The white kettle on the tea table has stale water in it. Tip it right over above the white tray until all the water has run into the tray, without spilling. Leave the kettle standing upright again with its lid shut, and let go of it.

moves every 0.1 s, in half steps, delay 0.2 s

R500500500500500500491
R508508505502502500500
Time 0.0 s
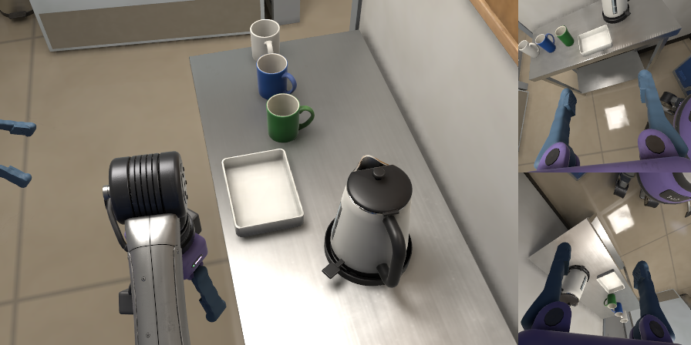C551 R467669338500600500417500555100e473652267 L392689415575565514516504401100e299710431

R521522514508506499482e526522500
R536540525512510499500e548542502
R548554534518512497490e550548498
R555566540522516496500e545550487
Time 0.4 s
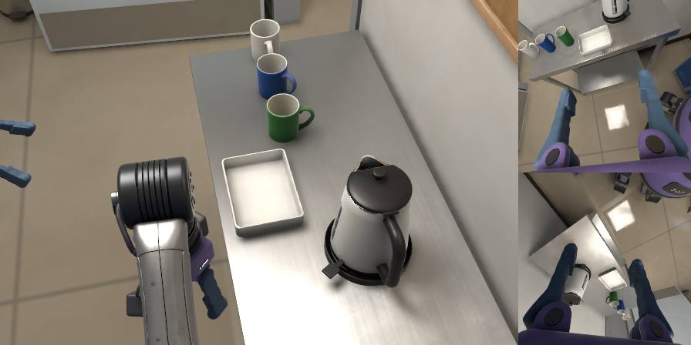C551 R470672340501600504418498558082e476654267 L392689415575565514516504401100e299710431

R559572544526518496491e549558486
R559574548528518496500
R554576550529520494491e539560485
R546572550531522494500e535560487
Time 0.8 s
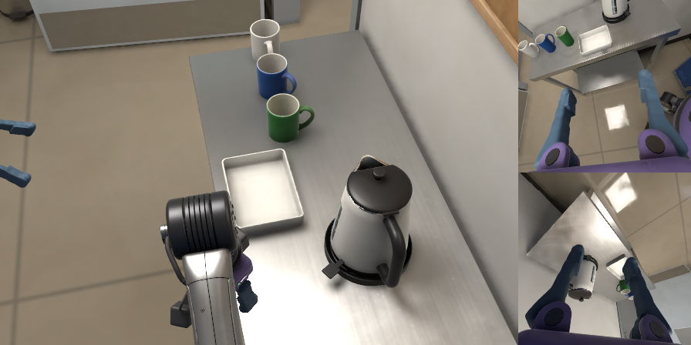C551 R482687349505598521426489566065e487665266 L392689415575565514516504401100e299710431

R538564549530524496500
R531554548530524498500
R525546546530524500500
R519538544528524502500
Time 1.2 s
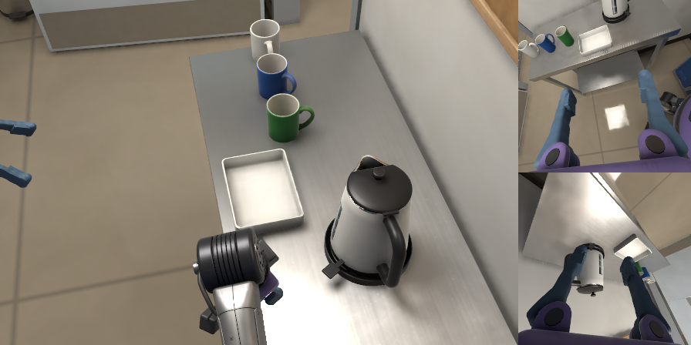C551 R492703360513590541438475574056e494677263 L392689415575565514516504401100e299710431

R513530543528526504500
R507524541528526506500
R505518536527524508500
R503512534527524512500
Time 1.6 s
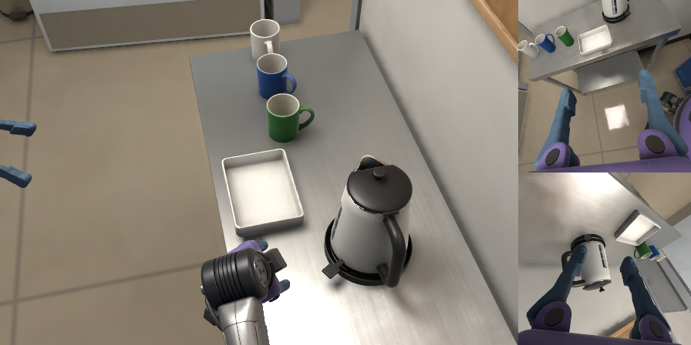C551 R496711370520580556454458578056e496683262 L392689415575565514516504401100e299710431

R504506532527524514500e500502502
R504502528525524514500
R502498526525524516500
R504496522525524518500
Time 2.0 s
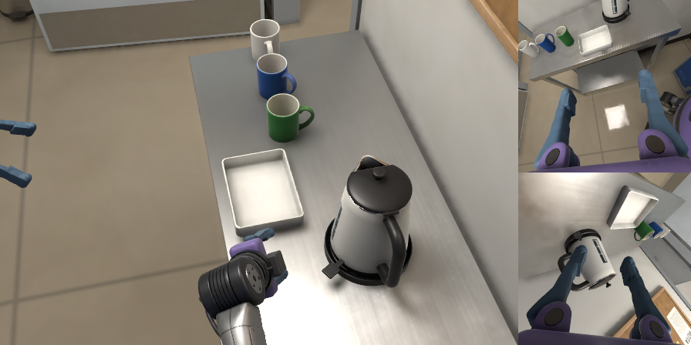C551 R497713378525570567473439574056e497684263 L392689415575565514516504401100e299710431

R509496519523524518500
R511494515523524518500
R511492513523524518500
R515494509521524520500
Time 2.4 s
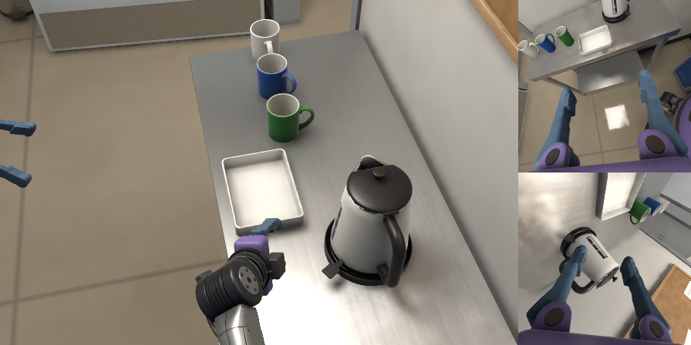C551 R498712383529561574495424565056e498685264 L392689415575565514516504401100e299710431

R518494505521524520500
R520494501521524520500
R520498497521524520500
R522500496521526518500e502506494
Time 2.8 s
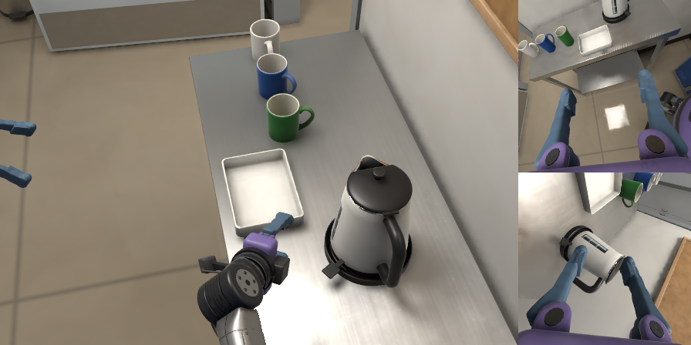C551 R501711385535553577518416550056e499687264 L392689415575565514516504401100e299710431

R524500496521526518500
R525502494519526519500
R525506492519526519500
R525506490521526518500
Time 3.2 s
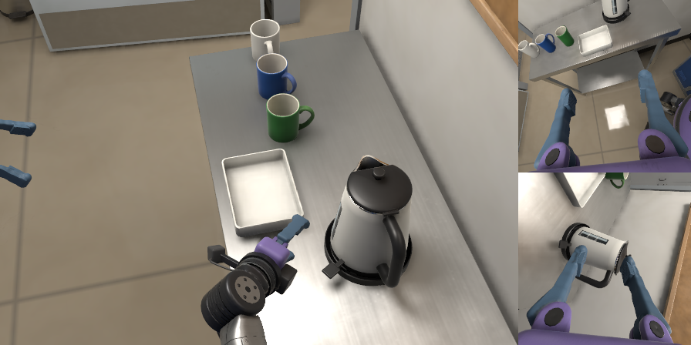C551 R507710384543547577539413531056e499689263 L392689415575565514516504401100e299710431

R523508490521526518500
R523508488521526518500
R523510488521526518500
R523512490521528518500
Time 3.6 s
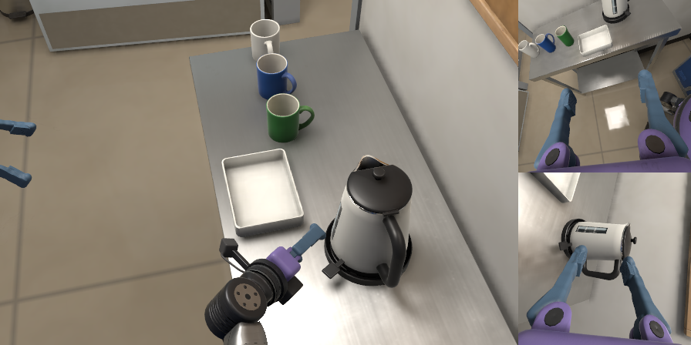C551 R512712382551542575555417509056e500693262 L392689415575565514516504401100e299710431

R521512492519528515500
R521512492519526515500e501500508
R521512492521526516500
R521510492521528516500
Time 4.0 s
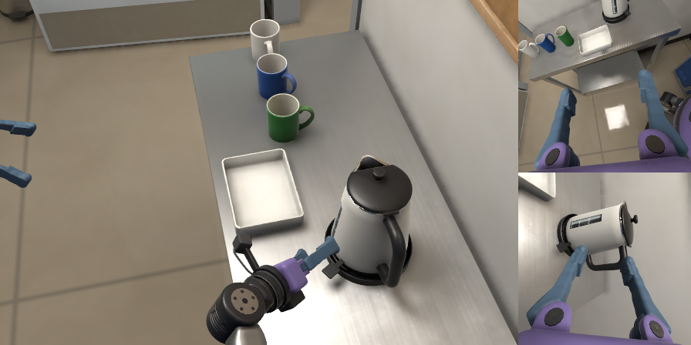C551 R517715379561538569565426484056e501695263 L392689415575565514516504401100e299710431

R521512493521528516500
R520512495521528514500
R518512495521528514500
R518512497523528514500
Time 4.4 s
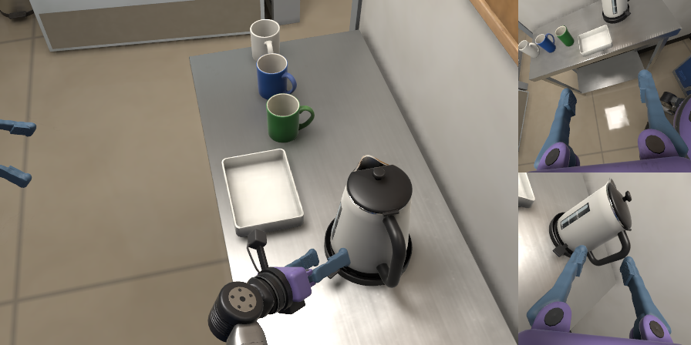C551 R522717378571536561567438459056e502696265 L392689415575565514516504401100e299710431

R520512497523528512500
R518512497521526512500
R518512499521528514500e502498528
R518512501521528512500e499494534
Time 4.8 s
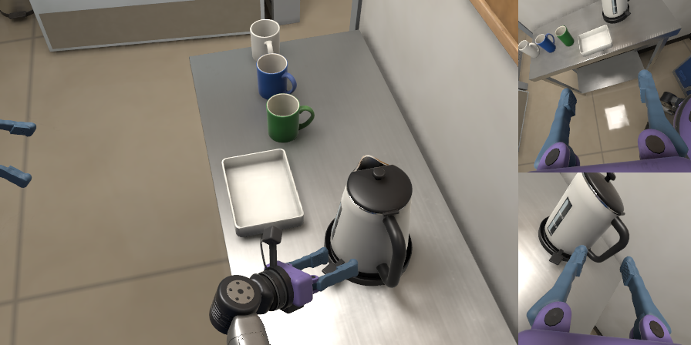C551 R526720377579534551561454436056e503697271 L392689415575565514516504401100e299710431

R516514501521528512500
R514516499521528512500
R514516501521528512500
R512516501521528510500
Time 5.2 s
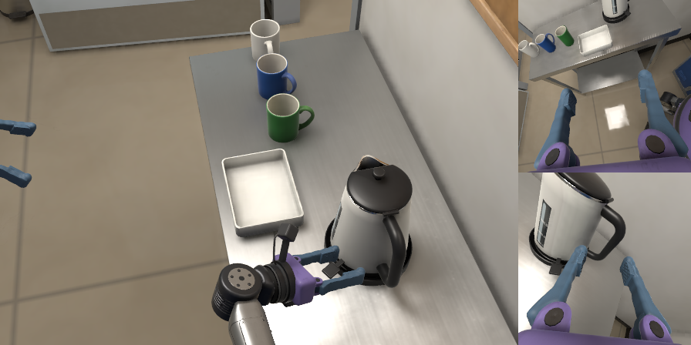C551 R530723377585534539549472417056e503697277 L392689415575565514516504401100e299710431

R510518501521528510500
R508516501519526509500
R506514500518520507500
R504512500512514505500
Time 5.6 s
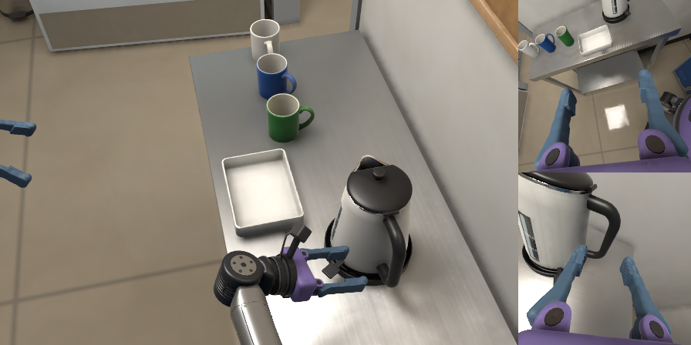C551 R532727377590536526531490406056e503698285 L392689415575565514516504401100e299710431

R504508500508510503500
R502504500506508502500
hold
hold
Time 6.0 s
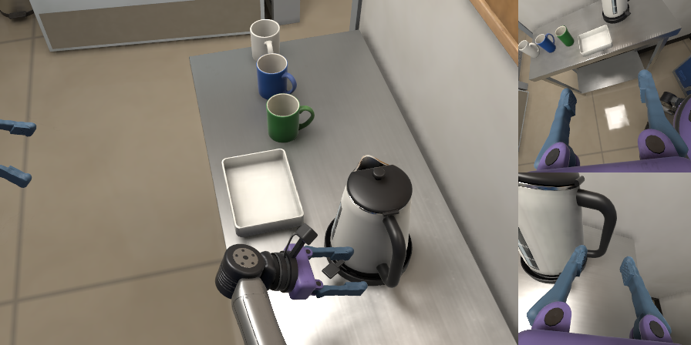C551 R533729377591537520522499402056e503700289 L392689415575565514516504401100e299710431

R502502500500500498500
R512514503500500494500
R526526506501500490500
R542530507503500486500e502512506
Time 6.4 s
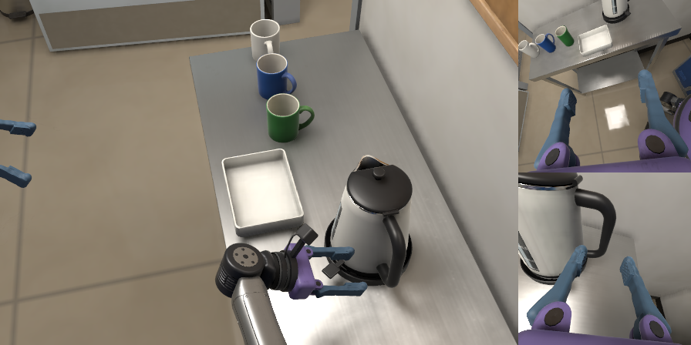C551 R534729378591536519520500402056e503700290 L392689415575565514516504401100e299710431

R550528508503500486500
R555524510503500486500
R557520510503500486500
R555516510503500490500
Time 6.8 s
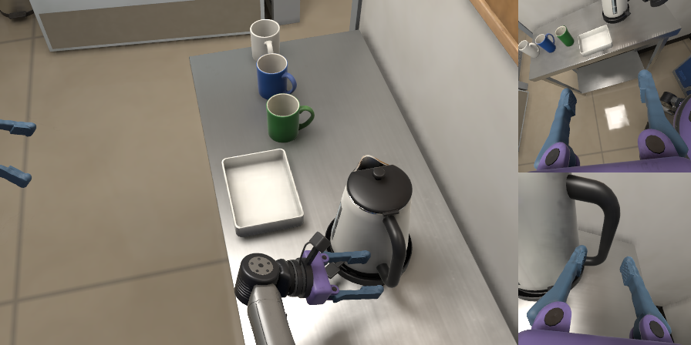C551 R543736379594527519520500402056e503703291 L392689415575565514516504401100e299710431

R549512510
R539508509500500498500
R532506506
R522506504
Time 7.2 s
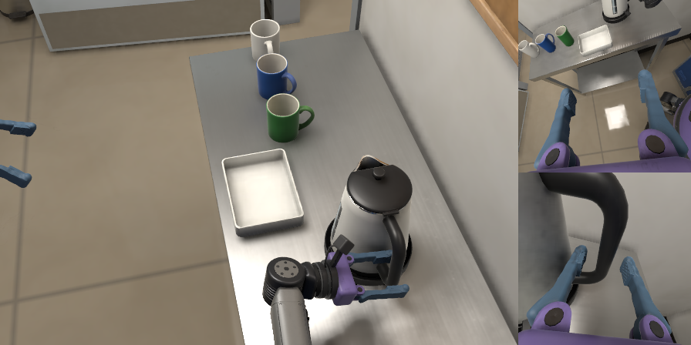C551 R555739382596521519519500402056e503707293 L392689415575565514516504401100e299710431

R514504501
hold
hold
R500500500500500500460
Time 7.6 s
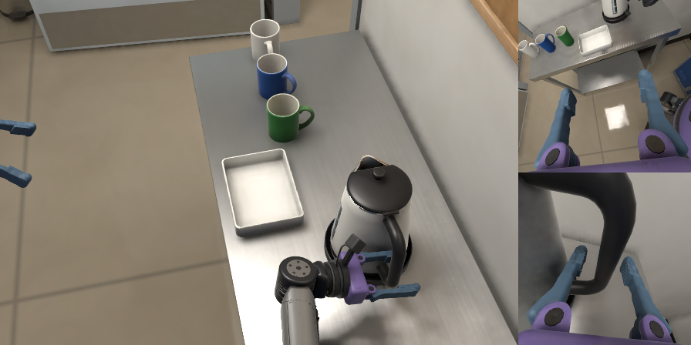C551 R559740382596521519519500402056e503708295 L392689415575565514516504401100e299710431

R500500500500500500460
R500500500500500500460
R500500500500500500461
hold
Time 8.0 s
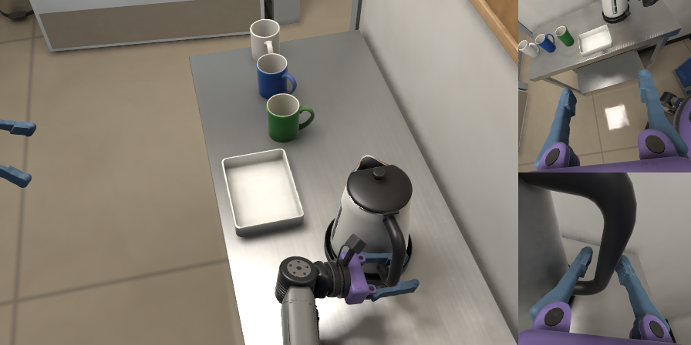C551 R559740382596521519519500402027e503708295 L392689415575565514516504401100e299710431

hold
hold
hold
R500498500
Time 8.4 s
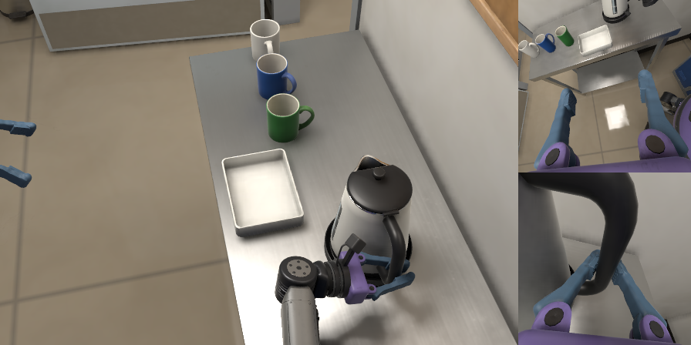C551 R559740383596521519519500402009e503708295 L392689415575565514516504401100e299710431

R500490500504500500500
R500478500508500501500
R500462500512500503500e499480490
R498450500514500503500e499476488
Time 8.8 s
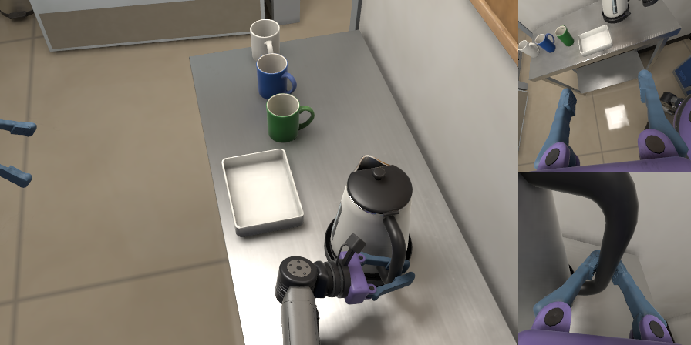C551 R559740382596521519520499402009e503708295 L393690415575565514516504401100e299710431

R494446502516500503500e501486490
R496458500
R500476500
hold
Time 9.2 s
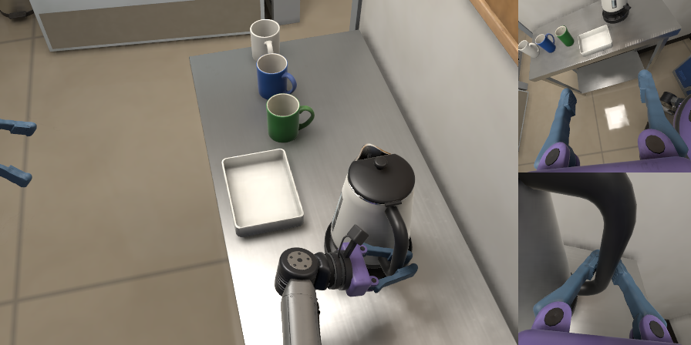C551 R559731383596521520520504402009e503704293 L393689415575565514516504401100e299710431

hold
R496492500510500503500
hold
hold
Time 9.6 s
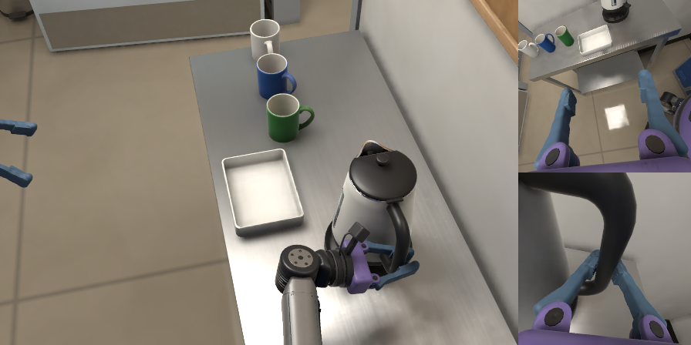C551 R560730383596521520519504402009e503704293 L393690415575565514516504401100e299710431

hold
hold
hold
R496492500
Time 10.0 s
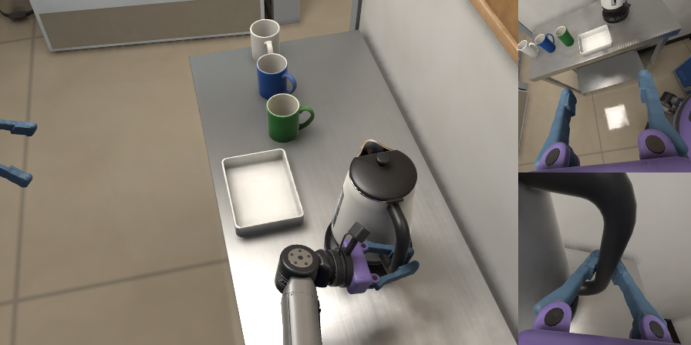C551 R559730383596521520519505402009e503704293 L393689415575565514516504401100e299710431

hold
R496492500510500503500
R498494498
hold
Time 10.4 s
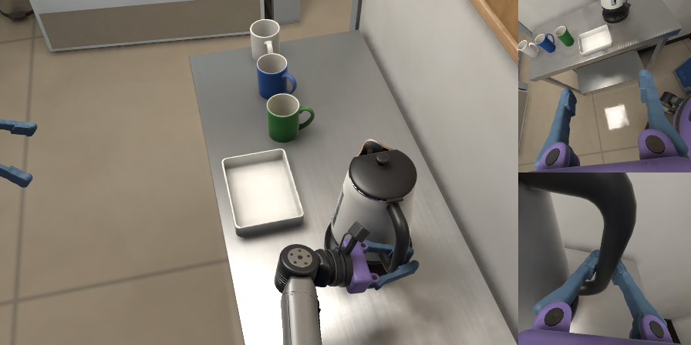C551 R559730383596521520519505402009e503703293 L393689415575565514516504401100e299710431

R496492498504500500500
R492488497500498500500
R486480497496496500500
R482472497492494499500
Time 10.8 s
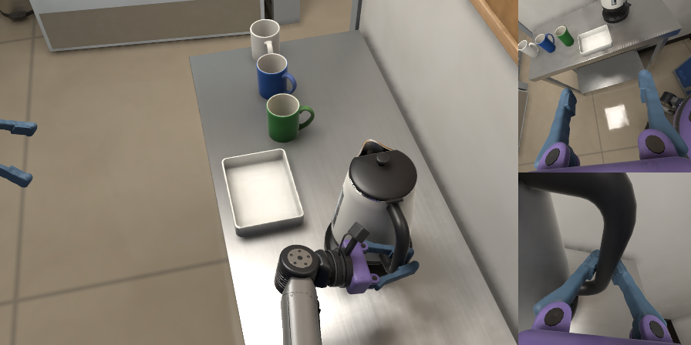C551 R559729382596521520520504402009e503703292 L393690415575565514516504401100e299710431

R478464498486494497500
R472456498482494495500
R466452501478492494500
R464450505476490494500
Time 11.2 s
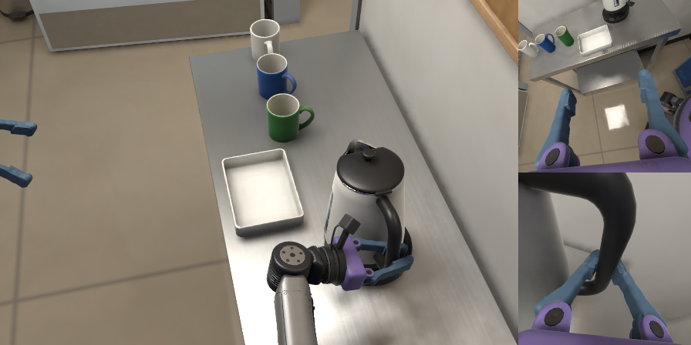C551 R555724382596521521524489404010e503701291 L393690415575565514516504401100e299710431

R461450509476490494500e490464505
R459452513479490492500
R457454517477492492500
R456458521477492492500
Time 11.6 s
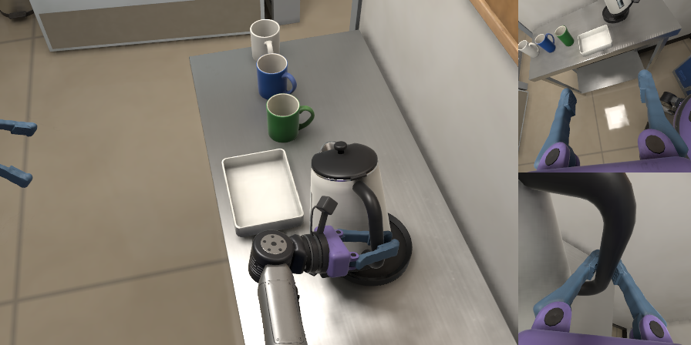C551 R547714383595519524529465411010e501694291 L393690415575565514516504401100e299710431

R458460525477490492500
R458464527477490490500
R458468531477490490500
R461472533477490490500
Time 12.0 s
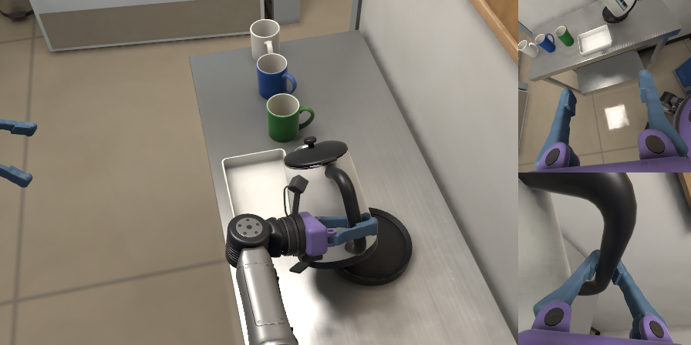C551 R538706388595517526531442424009e498687294 L393690415575565514516504401100e299710431

R468476532479490488500
R474480530481490489500
R478484526484492493500
R482486521488494495500e485482519
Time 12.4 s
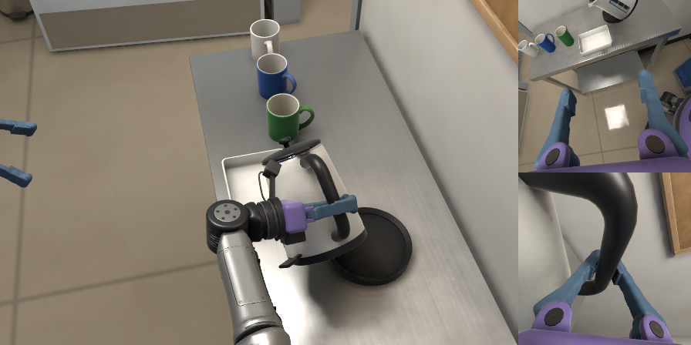C551 R530701396595513530529425441009e494683300 L393690415575565514516504401100e299710431

R489490515492496497500e489486513
R496492506496498500500
hold
R498496498500500502500
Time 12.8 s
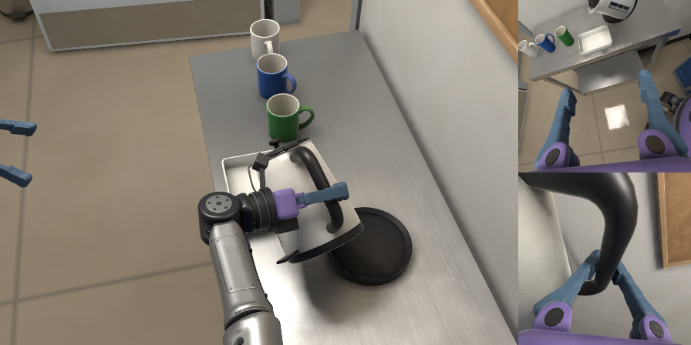C551 R528700400594511532527418450009e492680304 L392689415575565514516504401100e299710431

hold
hold
R495492508496498498500
R491490517488496493500
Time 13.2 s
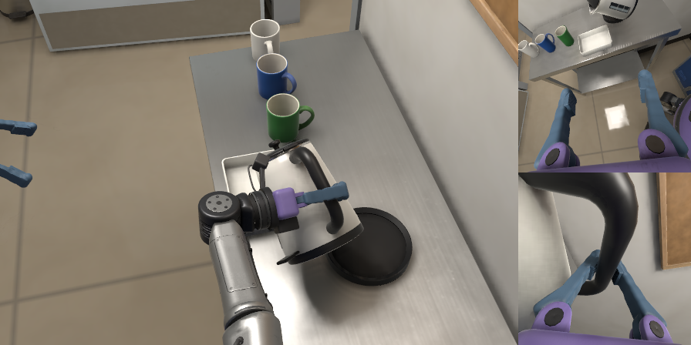C551 R528700400594512532527417451009e492679305 L393690415575565514516504401100e299710431

R490488525485494491500
R490490527483492491500
R492492527481492491500
R492494529481494491500
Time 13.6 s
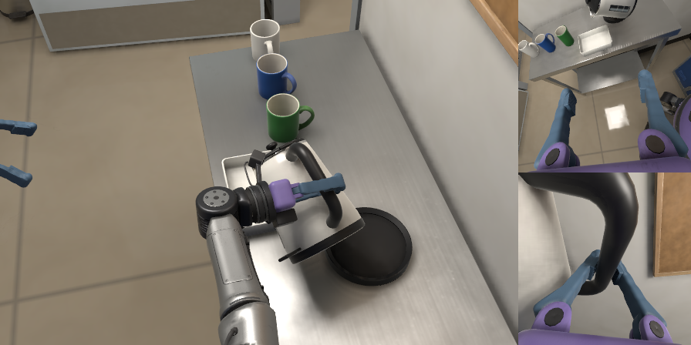C551 R526699404593509534523411461009e490679307 L393690415575565514516504401100e299710431

R490494529485494491500
R488498527485494491500
R488498523485494491500
R488498521487494491500
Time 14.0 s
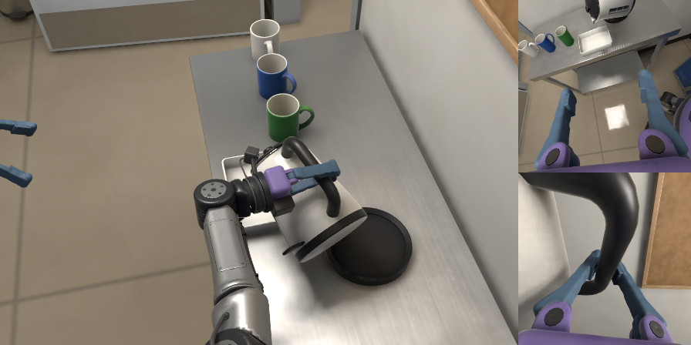C551 R525698411592506538516404476009e487678312 L393690415575565514516504401100e299710431

R488498521489496491500
R488498521487496491500
R489498519486496493500
R491496517488496493500
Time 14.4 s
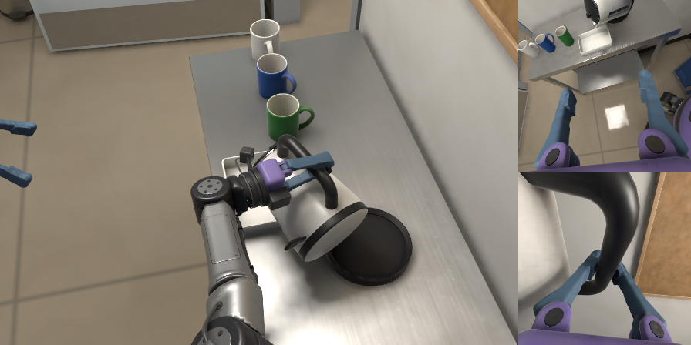C551 R522699416591503541509401487009e485678317 L393689415575565514516504401100e299710431

R489496517488496493500
R489496517488496493500
R487494517488496493500
R487494517489496491500
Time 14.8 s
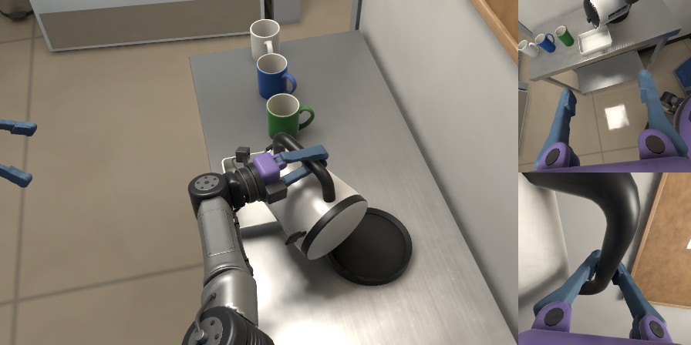C551 R520700421590501543504400496009e482678320 L393690415575565514516504401100e299710431

R487492517489498491500
R487490517489498491500
R487490517488496493500
R487490517488496493500
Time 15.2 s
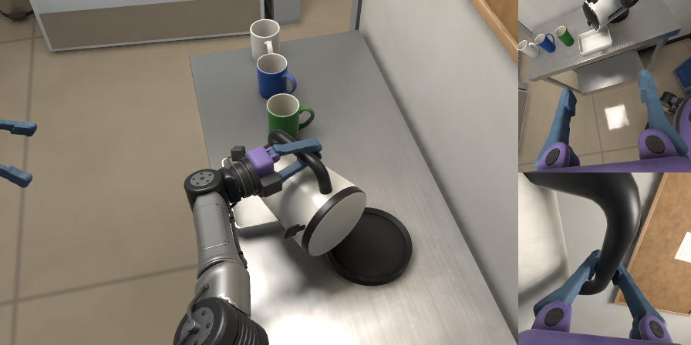C551 R518700424589499545498400503009e480678323 L393690415575565514516504401100e299710431

R487488517491496491500
R485488519489496491500
R485488519489496491500
R485488517489498491500
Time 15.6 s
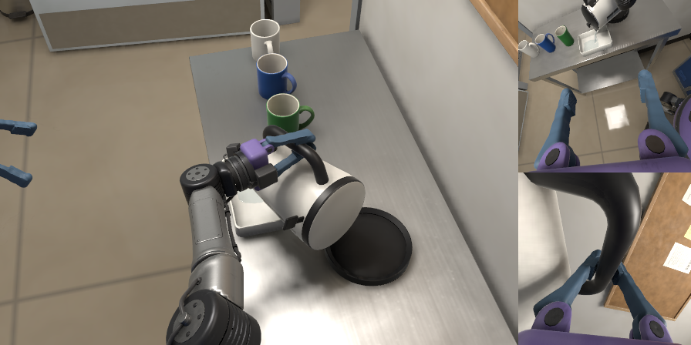C551 R515698429588497548491401511009e477677326 L393690415575565514516504401100e299710431

R485490517489496491500e483494513
R485490519489496491500e483494513
R485488517489496489500e485496513
R481488517489496489500e485496513
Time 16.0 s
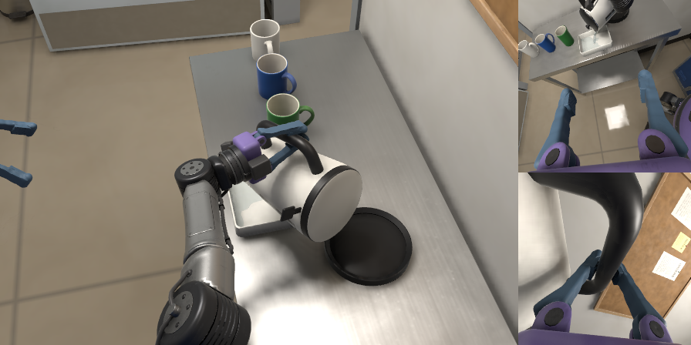C551 R512697434586496551485403518008e474677329 L393690415575565514516504401100e299710431

R481490519487496489500e485498515
R480488521487496489500e485498515
R478492522487496487500e481498515
R478492522487494487500
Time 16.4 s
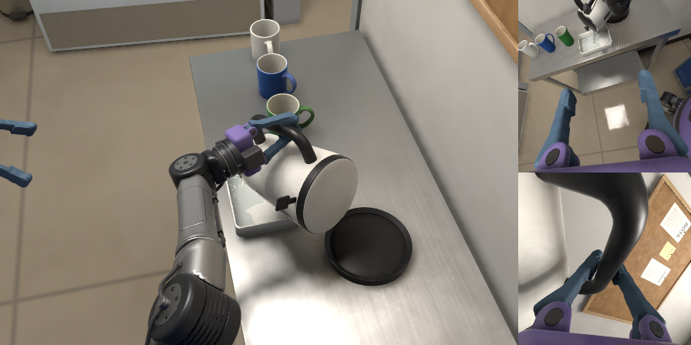C551 R508695438584493554477406525008e471676331 L393689415575565514516504401100e299710431

R476492524487494487500
R476490522485496487500
R474492520485498487500
R476494520487500487500
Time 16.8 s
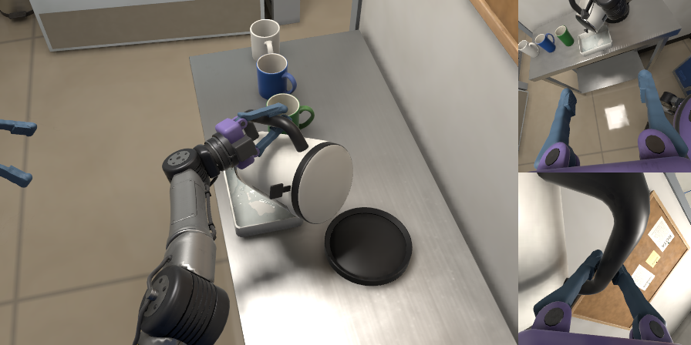C551 R504694443582491557469410530008e467677335 L393690415575565514516504401100e299710431

R476496520487500487500
R477496518487498487500
R481494515489498489500
R485494511491500489500
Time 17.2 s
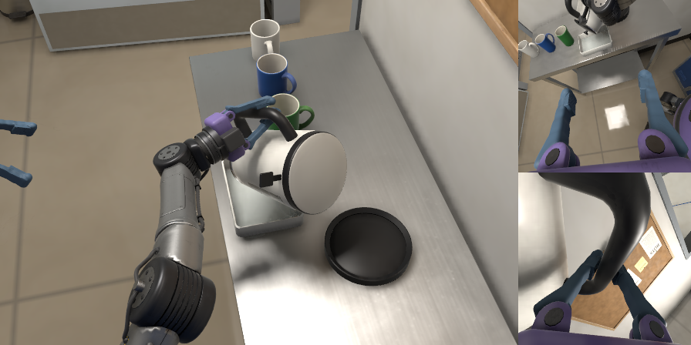C551 R498694448580489559460417539008e463678339 L393690415575565514516504401100e299710431

R494494506
R498496502
R498496498496500498500
hold
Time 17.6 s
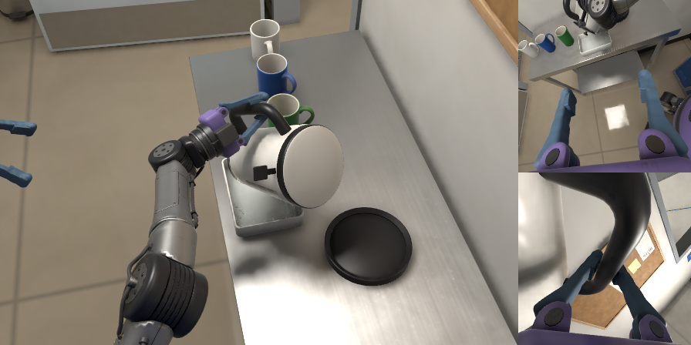C551 R496694450580487559456420542008e460678341 L392690415575565514516504401100e299710431

hold
hold
hold
hold
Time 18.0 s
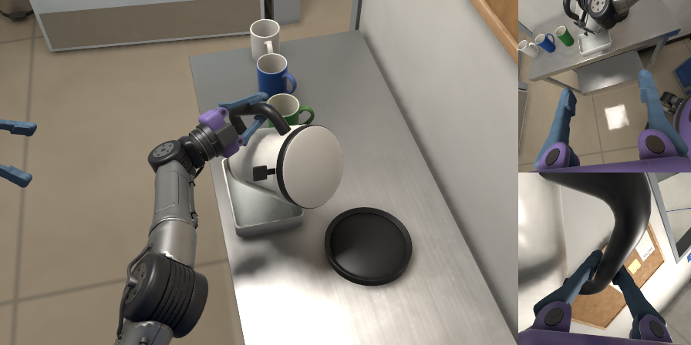C551 R496694450580487559456420542008e460678341 L392690415575565514516504401100e299710431

hold
hold
hold
hold
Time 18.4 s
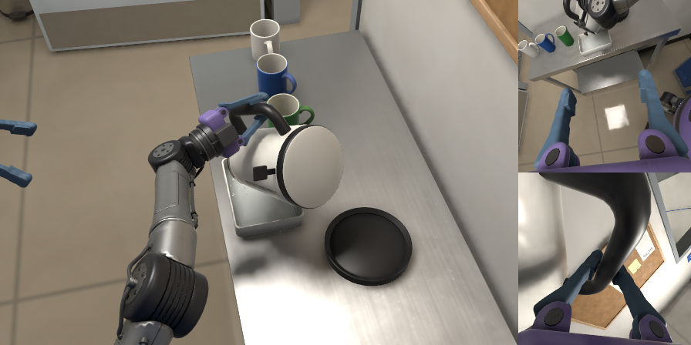C551 R496694450580487559456420542008e460678341 L393690415575565514516504401100e299710431

hold
R500496498
R511496489502502502500
R522498476507504509500
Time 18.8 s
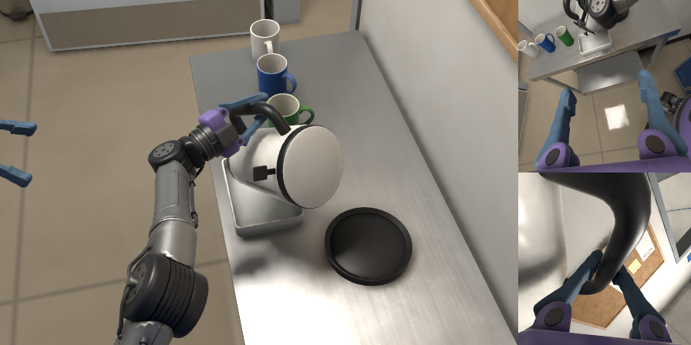C551 R496694450580487559456420542008e460678341 L393690415575565514516504401100e299710431

R533500462515506513500
R540502453519508517500
R544504449521508520500
R544506447523508520500
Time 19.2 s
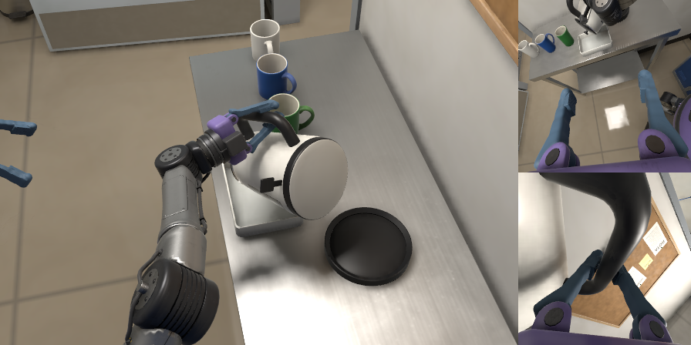C551 R502695444583489555466413535008e464678338 L393689415575565514516504401100e299710431

R542508447525506520500
R540508447524506522500e537496463
R538508447522508522500e533496462
R536506445523508520500e533498462
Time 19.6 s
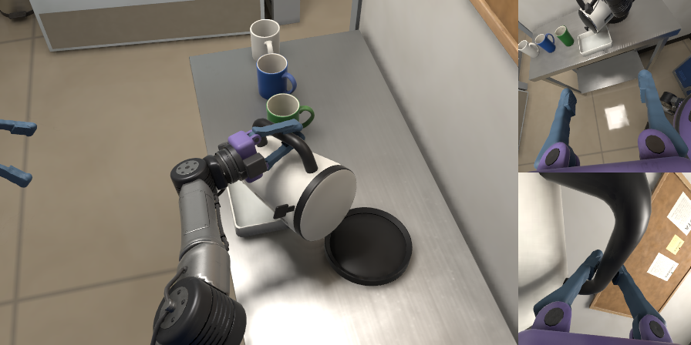C551 R512698433587494549484403517008e473677330 L393690415575565514516503401100e299710431

R534502446525508520500e531498460
R532496446527510520500e529500460
R526492448527510520500e527500460
R520490447527510520500e525500460
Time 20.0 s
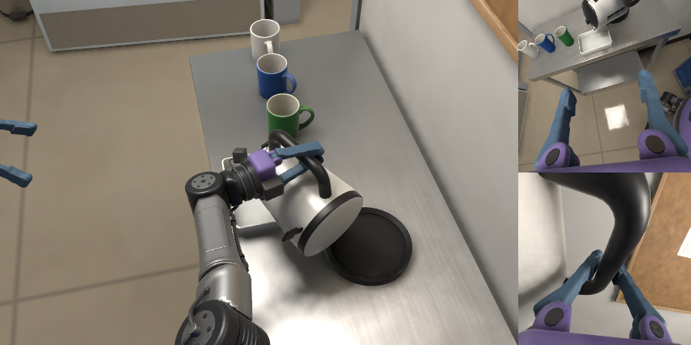C551 R520699421590500543501400498008e480677322 L393690415575565514516503401100e299710431

R518490449529510520500e523500462
R514492451529510518500e521502463
R511496455529510518500e518504467
R509500455531510518500e518508467
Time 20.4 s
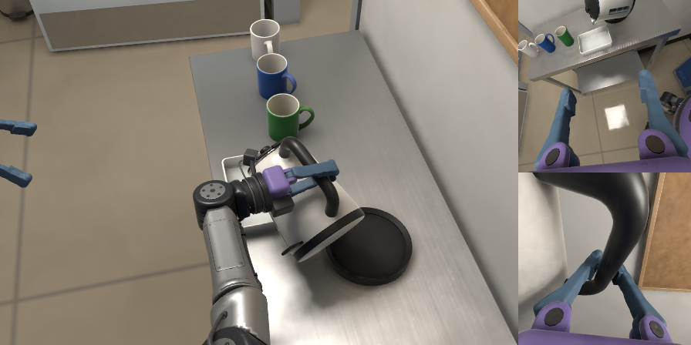C551 R525698409593506537516404476008e486677313 L393689415575565514516504401100e299710431

R511504455531512518500e518510471
R517506457531512518500e520514469
R523510460531510516500e520516467
R527512460531510514500e520520467
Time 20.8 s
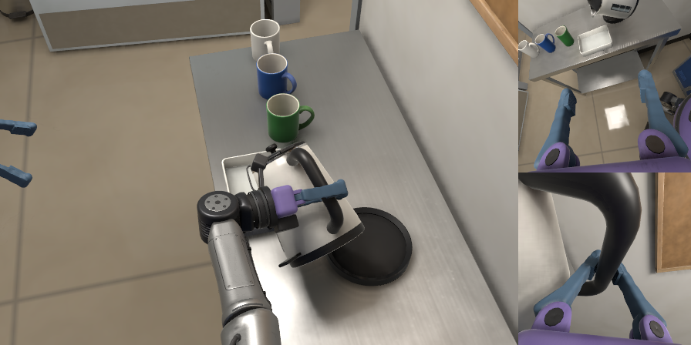C551 R528700400594511532525415454008e491679306 L393689415575565514516504401100e299710431

R531516460533512516500e520522467
R537518463535512519500e518522469
R539522467537510517500e518526471
R540528469535510515500e516526473
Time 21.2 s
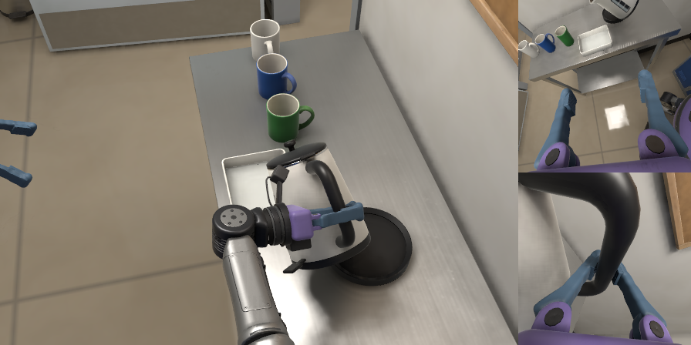C551 R535704391595515527529432433008e495684299 L393689415575565514516504401100e299710431

R542532473535510515500
R542534477535510515500
R540538481535512513500
R541542485537512513500
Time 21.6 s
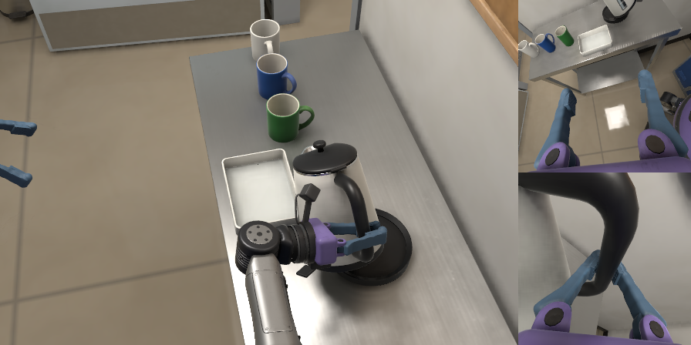C551 R545711385595519524530455416008e499690293 L393690415575565514516504401100e299710431

R539546491537510511500
R537544493535510511500
R528540498533508508500
R520532501529506508500
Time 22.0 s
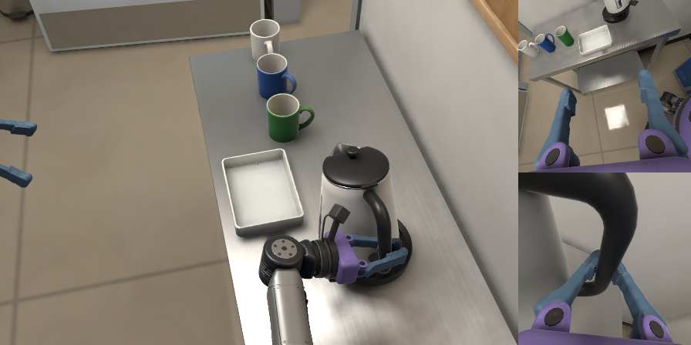C551 R554722382596520520524479405008e502697291 L393689415575565514516504401100e299710431

R512520503522504506500
R508508501516504505500
R502500502512502503500
R500498500510502503500
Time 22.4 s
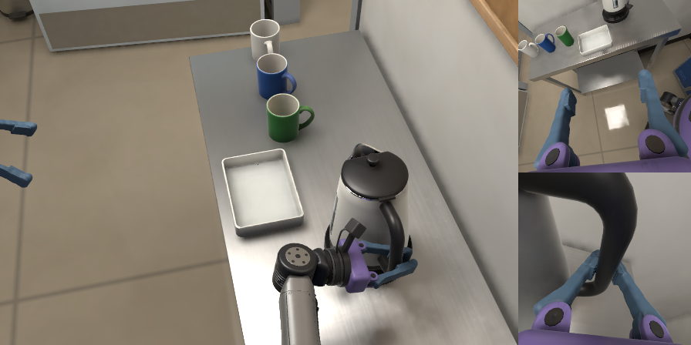C551 R559729382596521519520496402008e503703293 L393690415575565514516504401100e299710431

hold
hold
R498494500
hold
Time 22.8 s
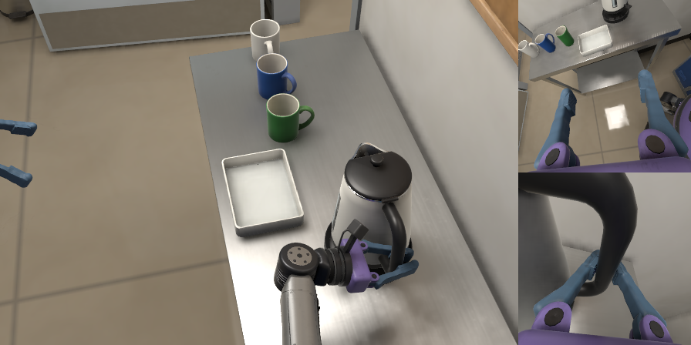C551 R559730382596521518519498402008e503703294 L393690415575565514516504401100e299710431

R498496500
R500506500508500503500
R502516500508500505500e500502498
R502524500510498507500e502506500
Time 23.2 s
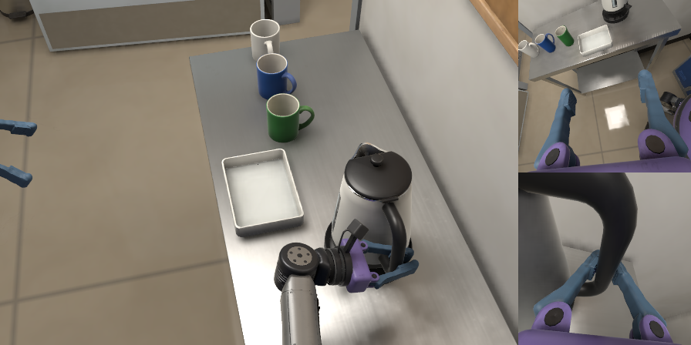C551 R559730383596521518519499402008e503703294 L393690415575565514516504401100e299710431

R500524500e502508498
R498522498508500505500
R498518500508500505500
R498514500
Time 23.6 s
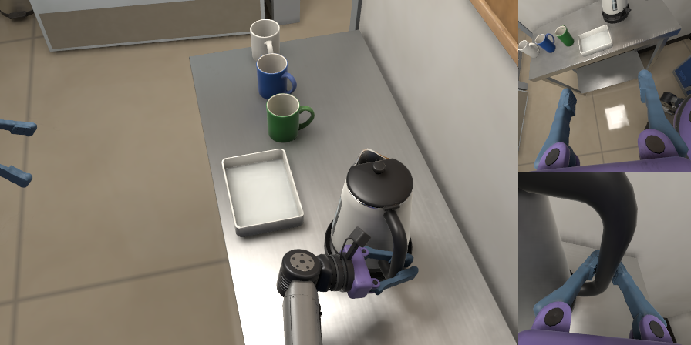C551 R560736383595523519519501402008e503705294 L393690415575565514516504401100e299710431

R498510500
R498506500504500502500
R498502500502500502500
hold
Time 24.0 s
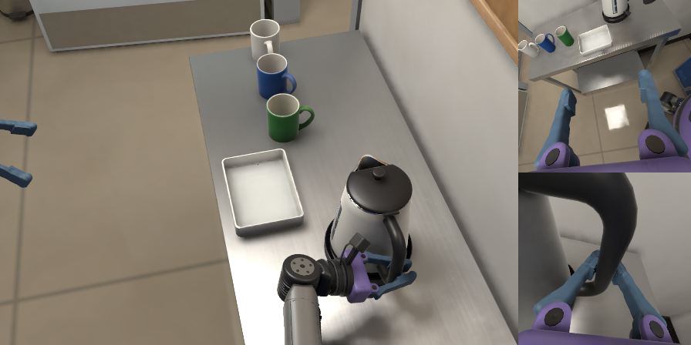C551 R560740383595524519519502402008e503707294 L393689415575565514516504401100e299710431

R498500498504500500500
hold
hold
R498496500506500502500
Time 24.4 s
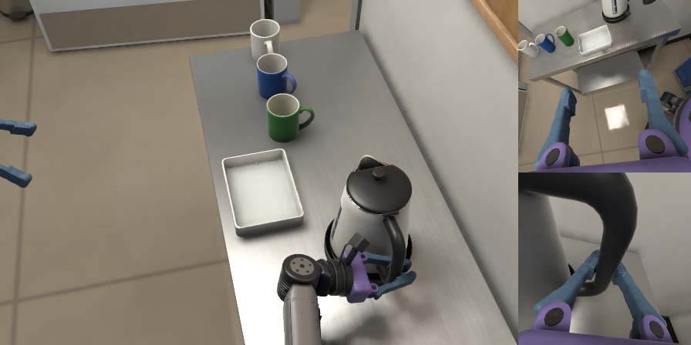C551 R560740383595524519519502402008e503707295 L392689415575565514516504401100e299710431

hold
hold
hold
R498496500
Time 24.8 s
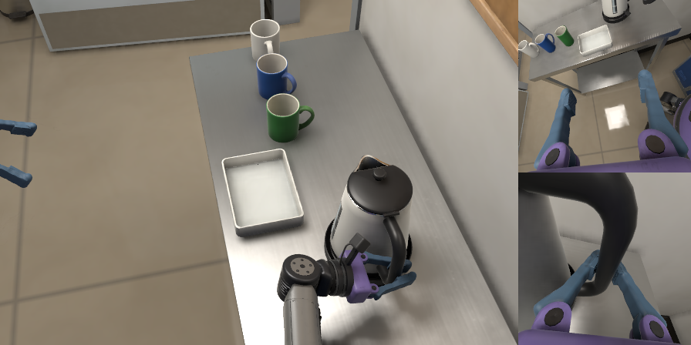C551 R560740383595524519519502402008e503707294 L393690415575565514516504401100e299710431

hold
hold
hold
R498496500506500502540
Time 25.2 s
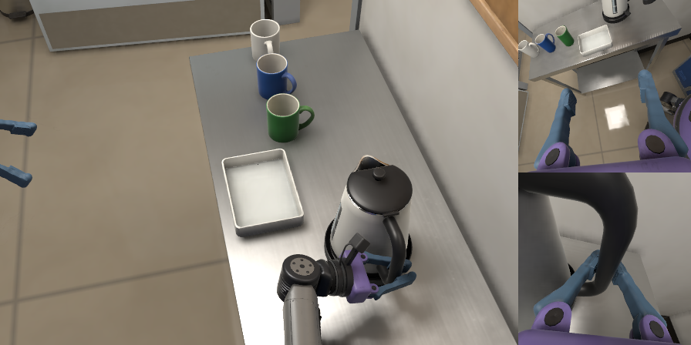C551 R560740383595524519519502402008e503707294 L393689415575565514516504401100e299710431

R500498500500500500540
R500498500500500500540
R500500498502500500540
R498504498502500502532
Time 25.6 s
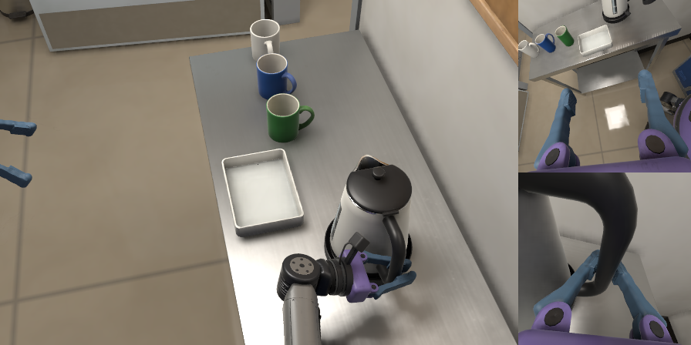C551 R560740383595523519519501402014e503707295 L392689415575565514516504401100e299710431

hold
R500502500
hold
hold
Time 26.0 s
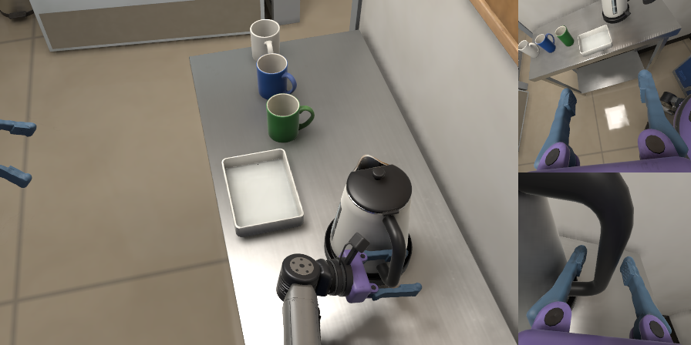C551 R560740383595524519519502402056e503707295 L392689415575565514516504401100e299710431

R490498499498500498500
R474496496
R459492491
R445486488
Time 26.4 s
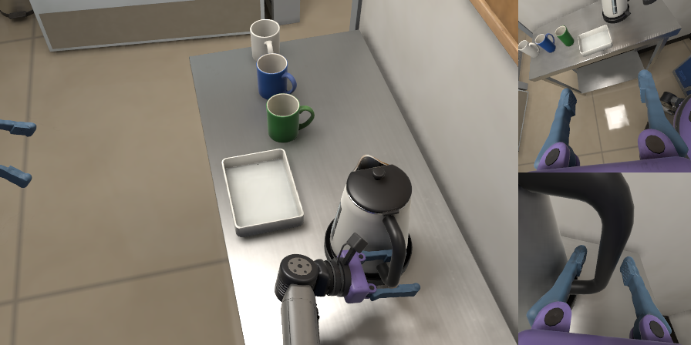C551 R558740382595523519519501402056e503707295 L392689415575565514516504401100e299710431

R435478487498500506500
R431472489497500514500
R439470489496500522500
R455472491494500530500
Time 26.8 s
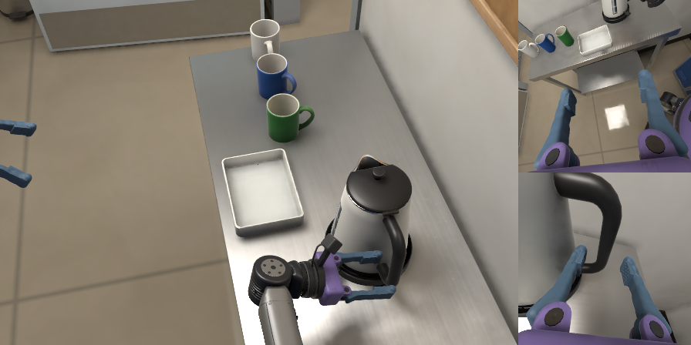C551 R545736380595527519519501402056e503705292 L392689415575565514516504401100e299710431

R466470494494500534500e494468498
R472466496494502534500
R472456496494500532500
R472448496494500532500
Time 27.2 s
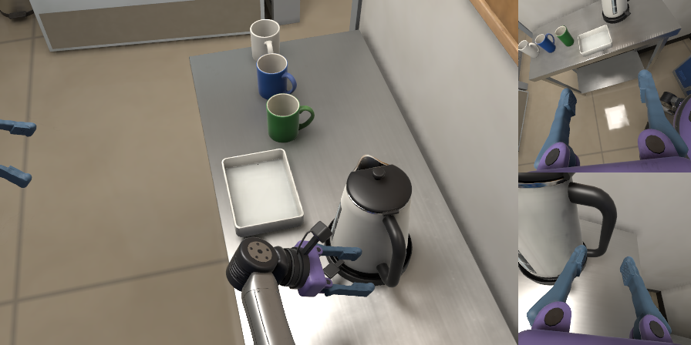C551 R536729378586547517519501402056e503700289 L392689415575565514516504401100e299710431

R474442494494500528500
R476440496497500520500
R480446497497500512500
R486458497
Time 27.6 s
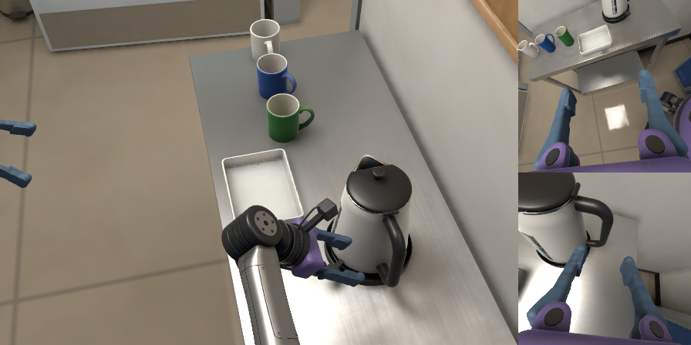C551 R530718377574566515519501402056e501694290 L392689415575565514516504401100e299710431

R494474498500500502500
R498490500
hold
hold
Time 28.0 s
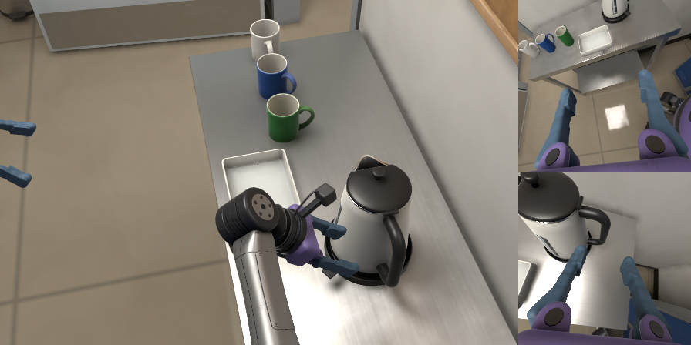C551 R527710376571569515519501402056e500690291 L392689415575565514516504401100e299710431

R500500500
hold
R502502500
hold
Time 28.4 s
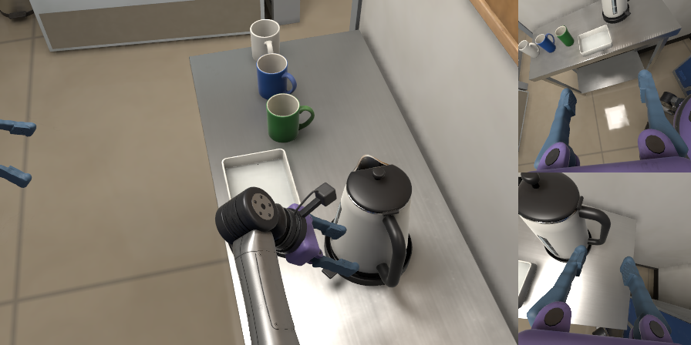C551 R527710376571569514519501402056e500690291 L392689415575565514516504401100e299710431

hold
hold
hold
hold
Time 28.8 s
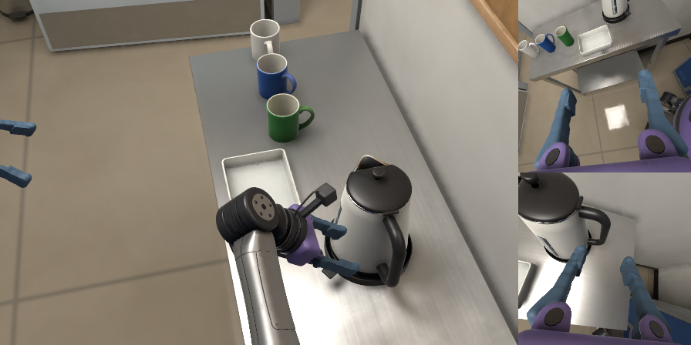C551 R527710376571569514519501402056e500690291 L392689415575565514516504401100e299710431

hold
hold
hold
hold
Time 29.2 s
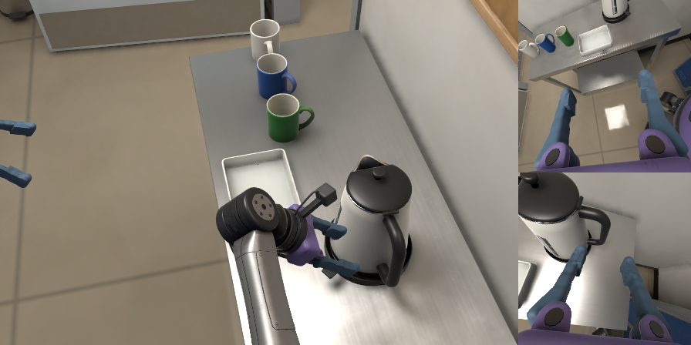C551 R527710376571569514519501402056e500690291 L392689415575565514516504401100e299710431

hold
hold
hold
hold
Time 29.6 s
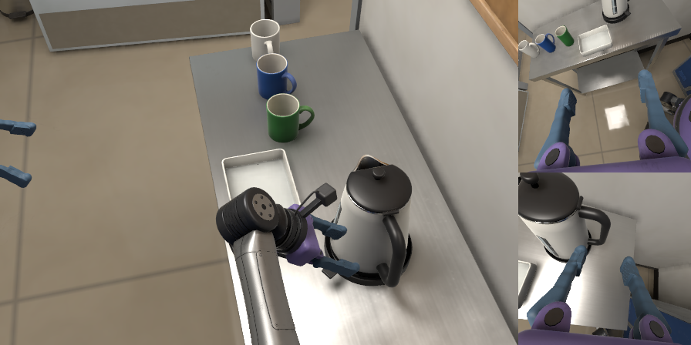C551 R527710376571569514519501402056e500690291 L392689415575565514516504401100e299710431

hold
hold
hold
hold
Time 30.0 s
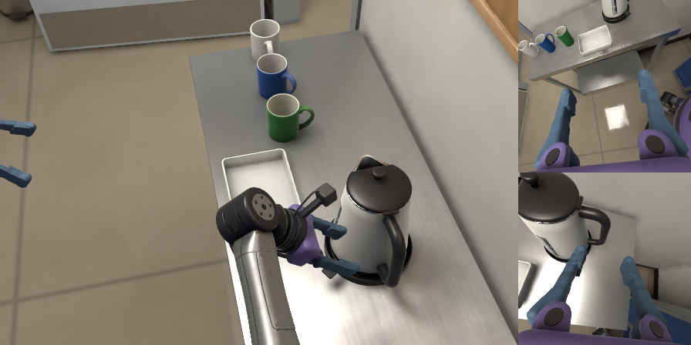C551 R527710376571569514519501402056e500690291 L392689415575565514516504401100e299710431

done
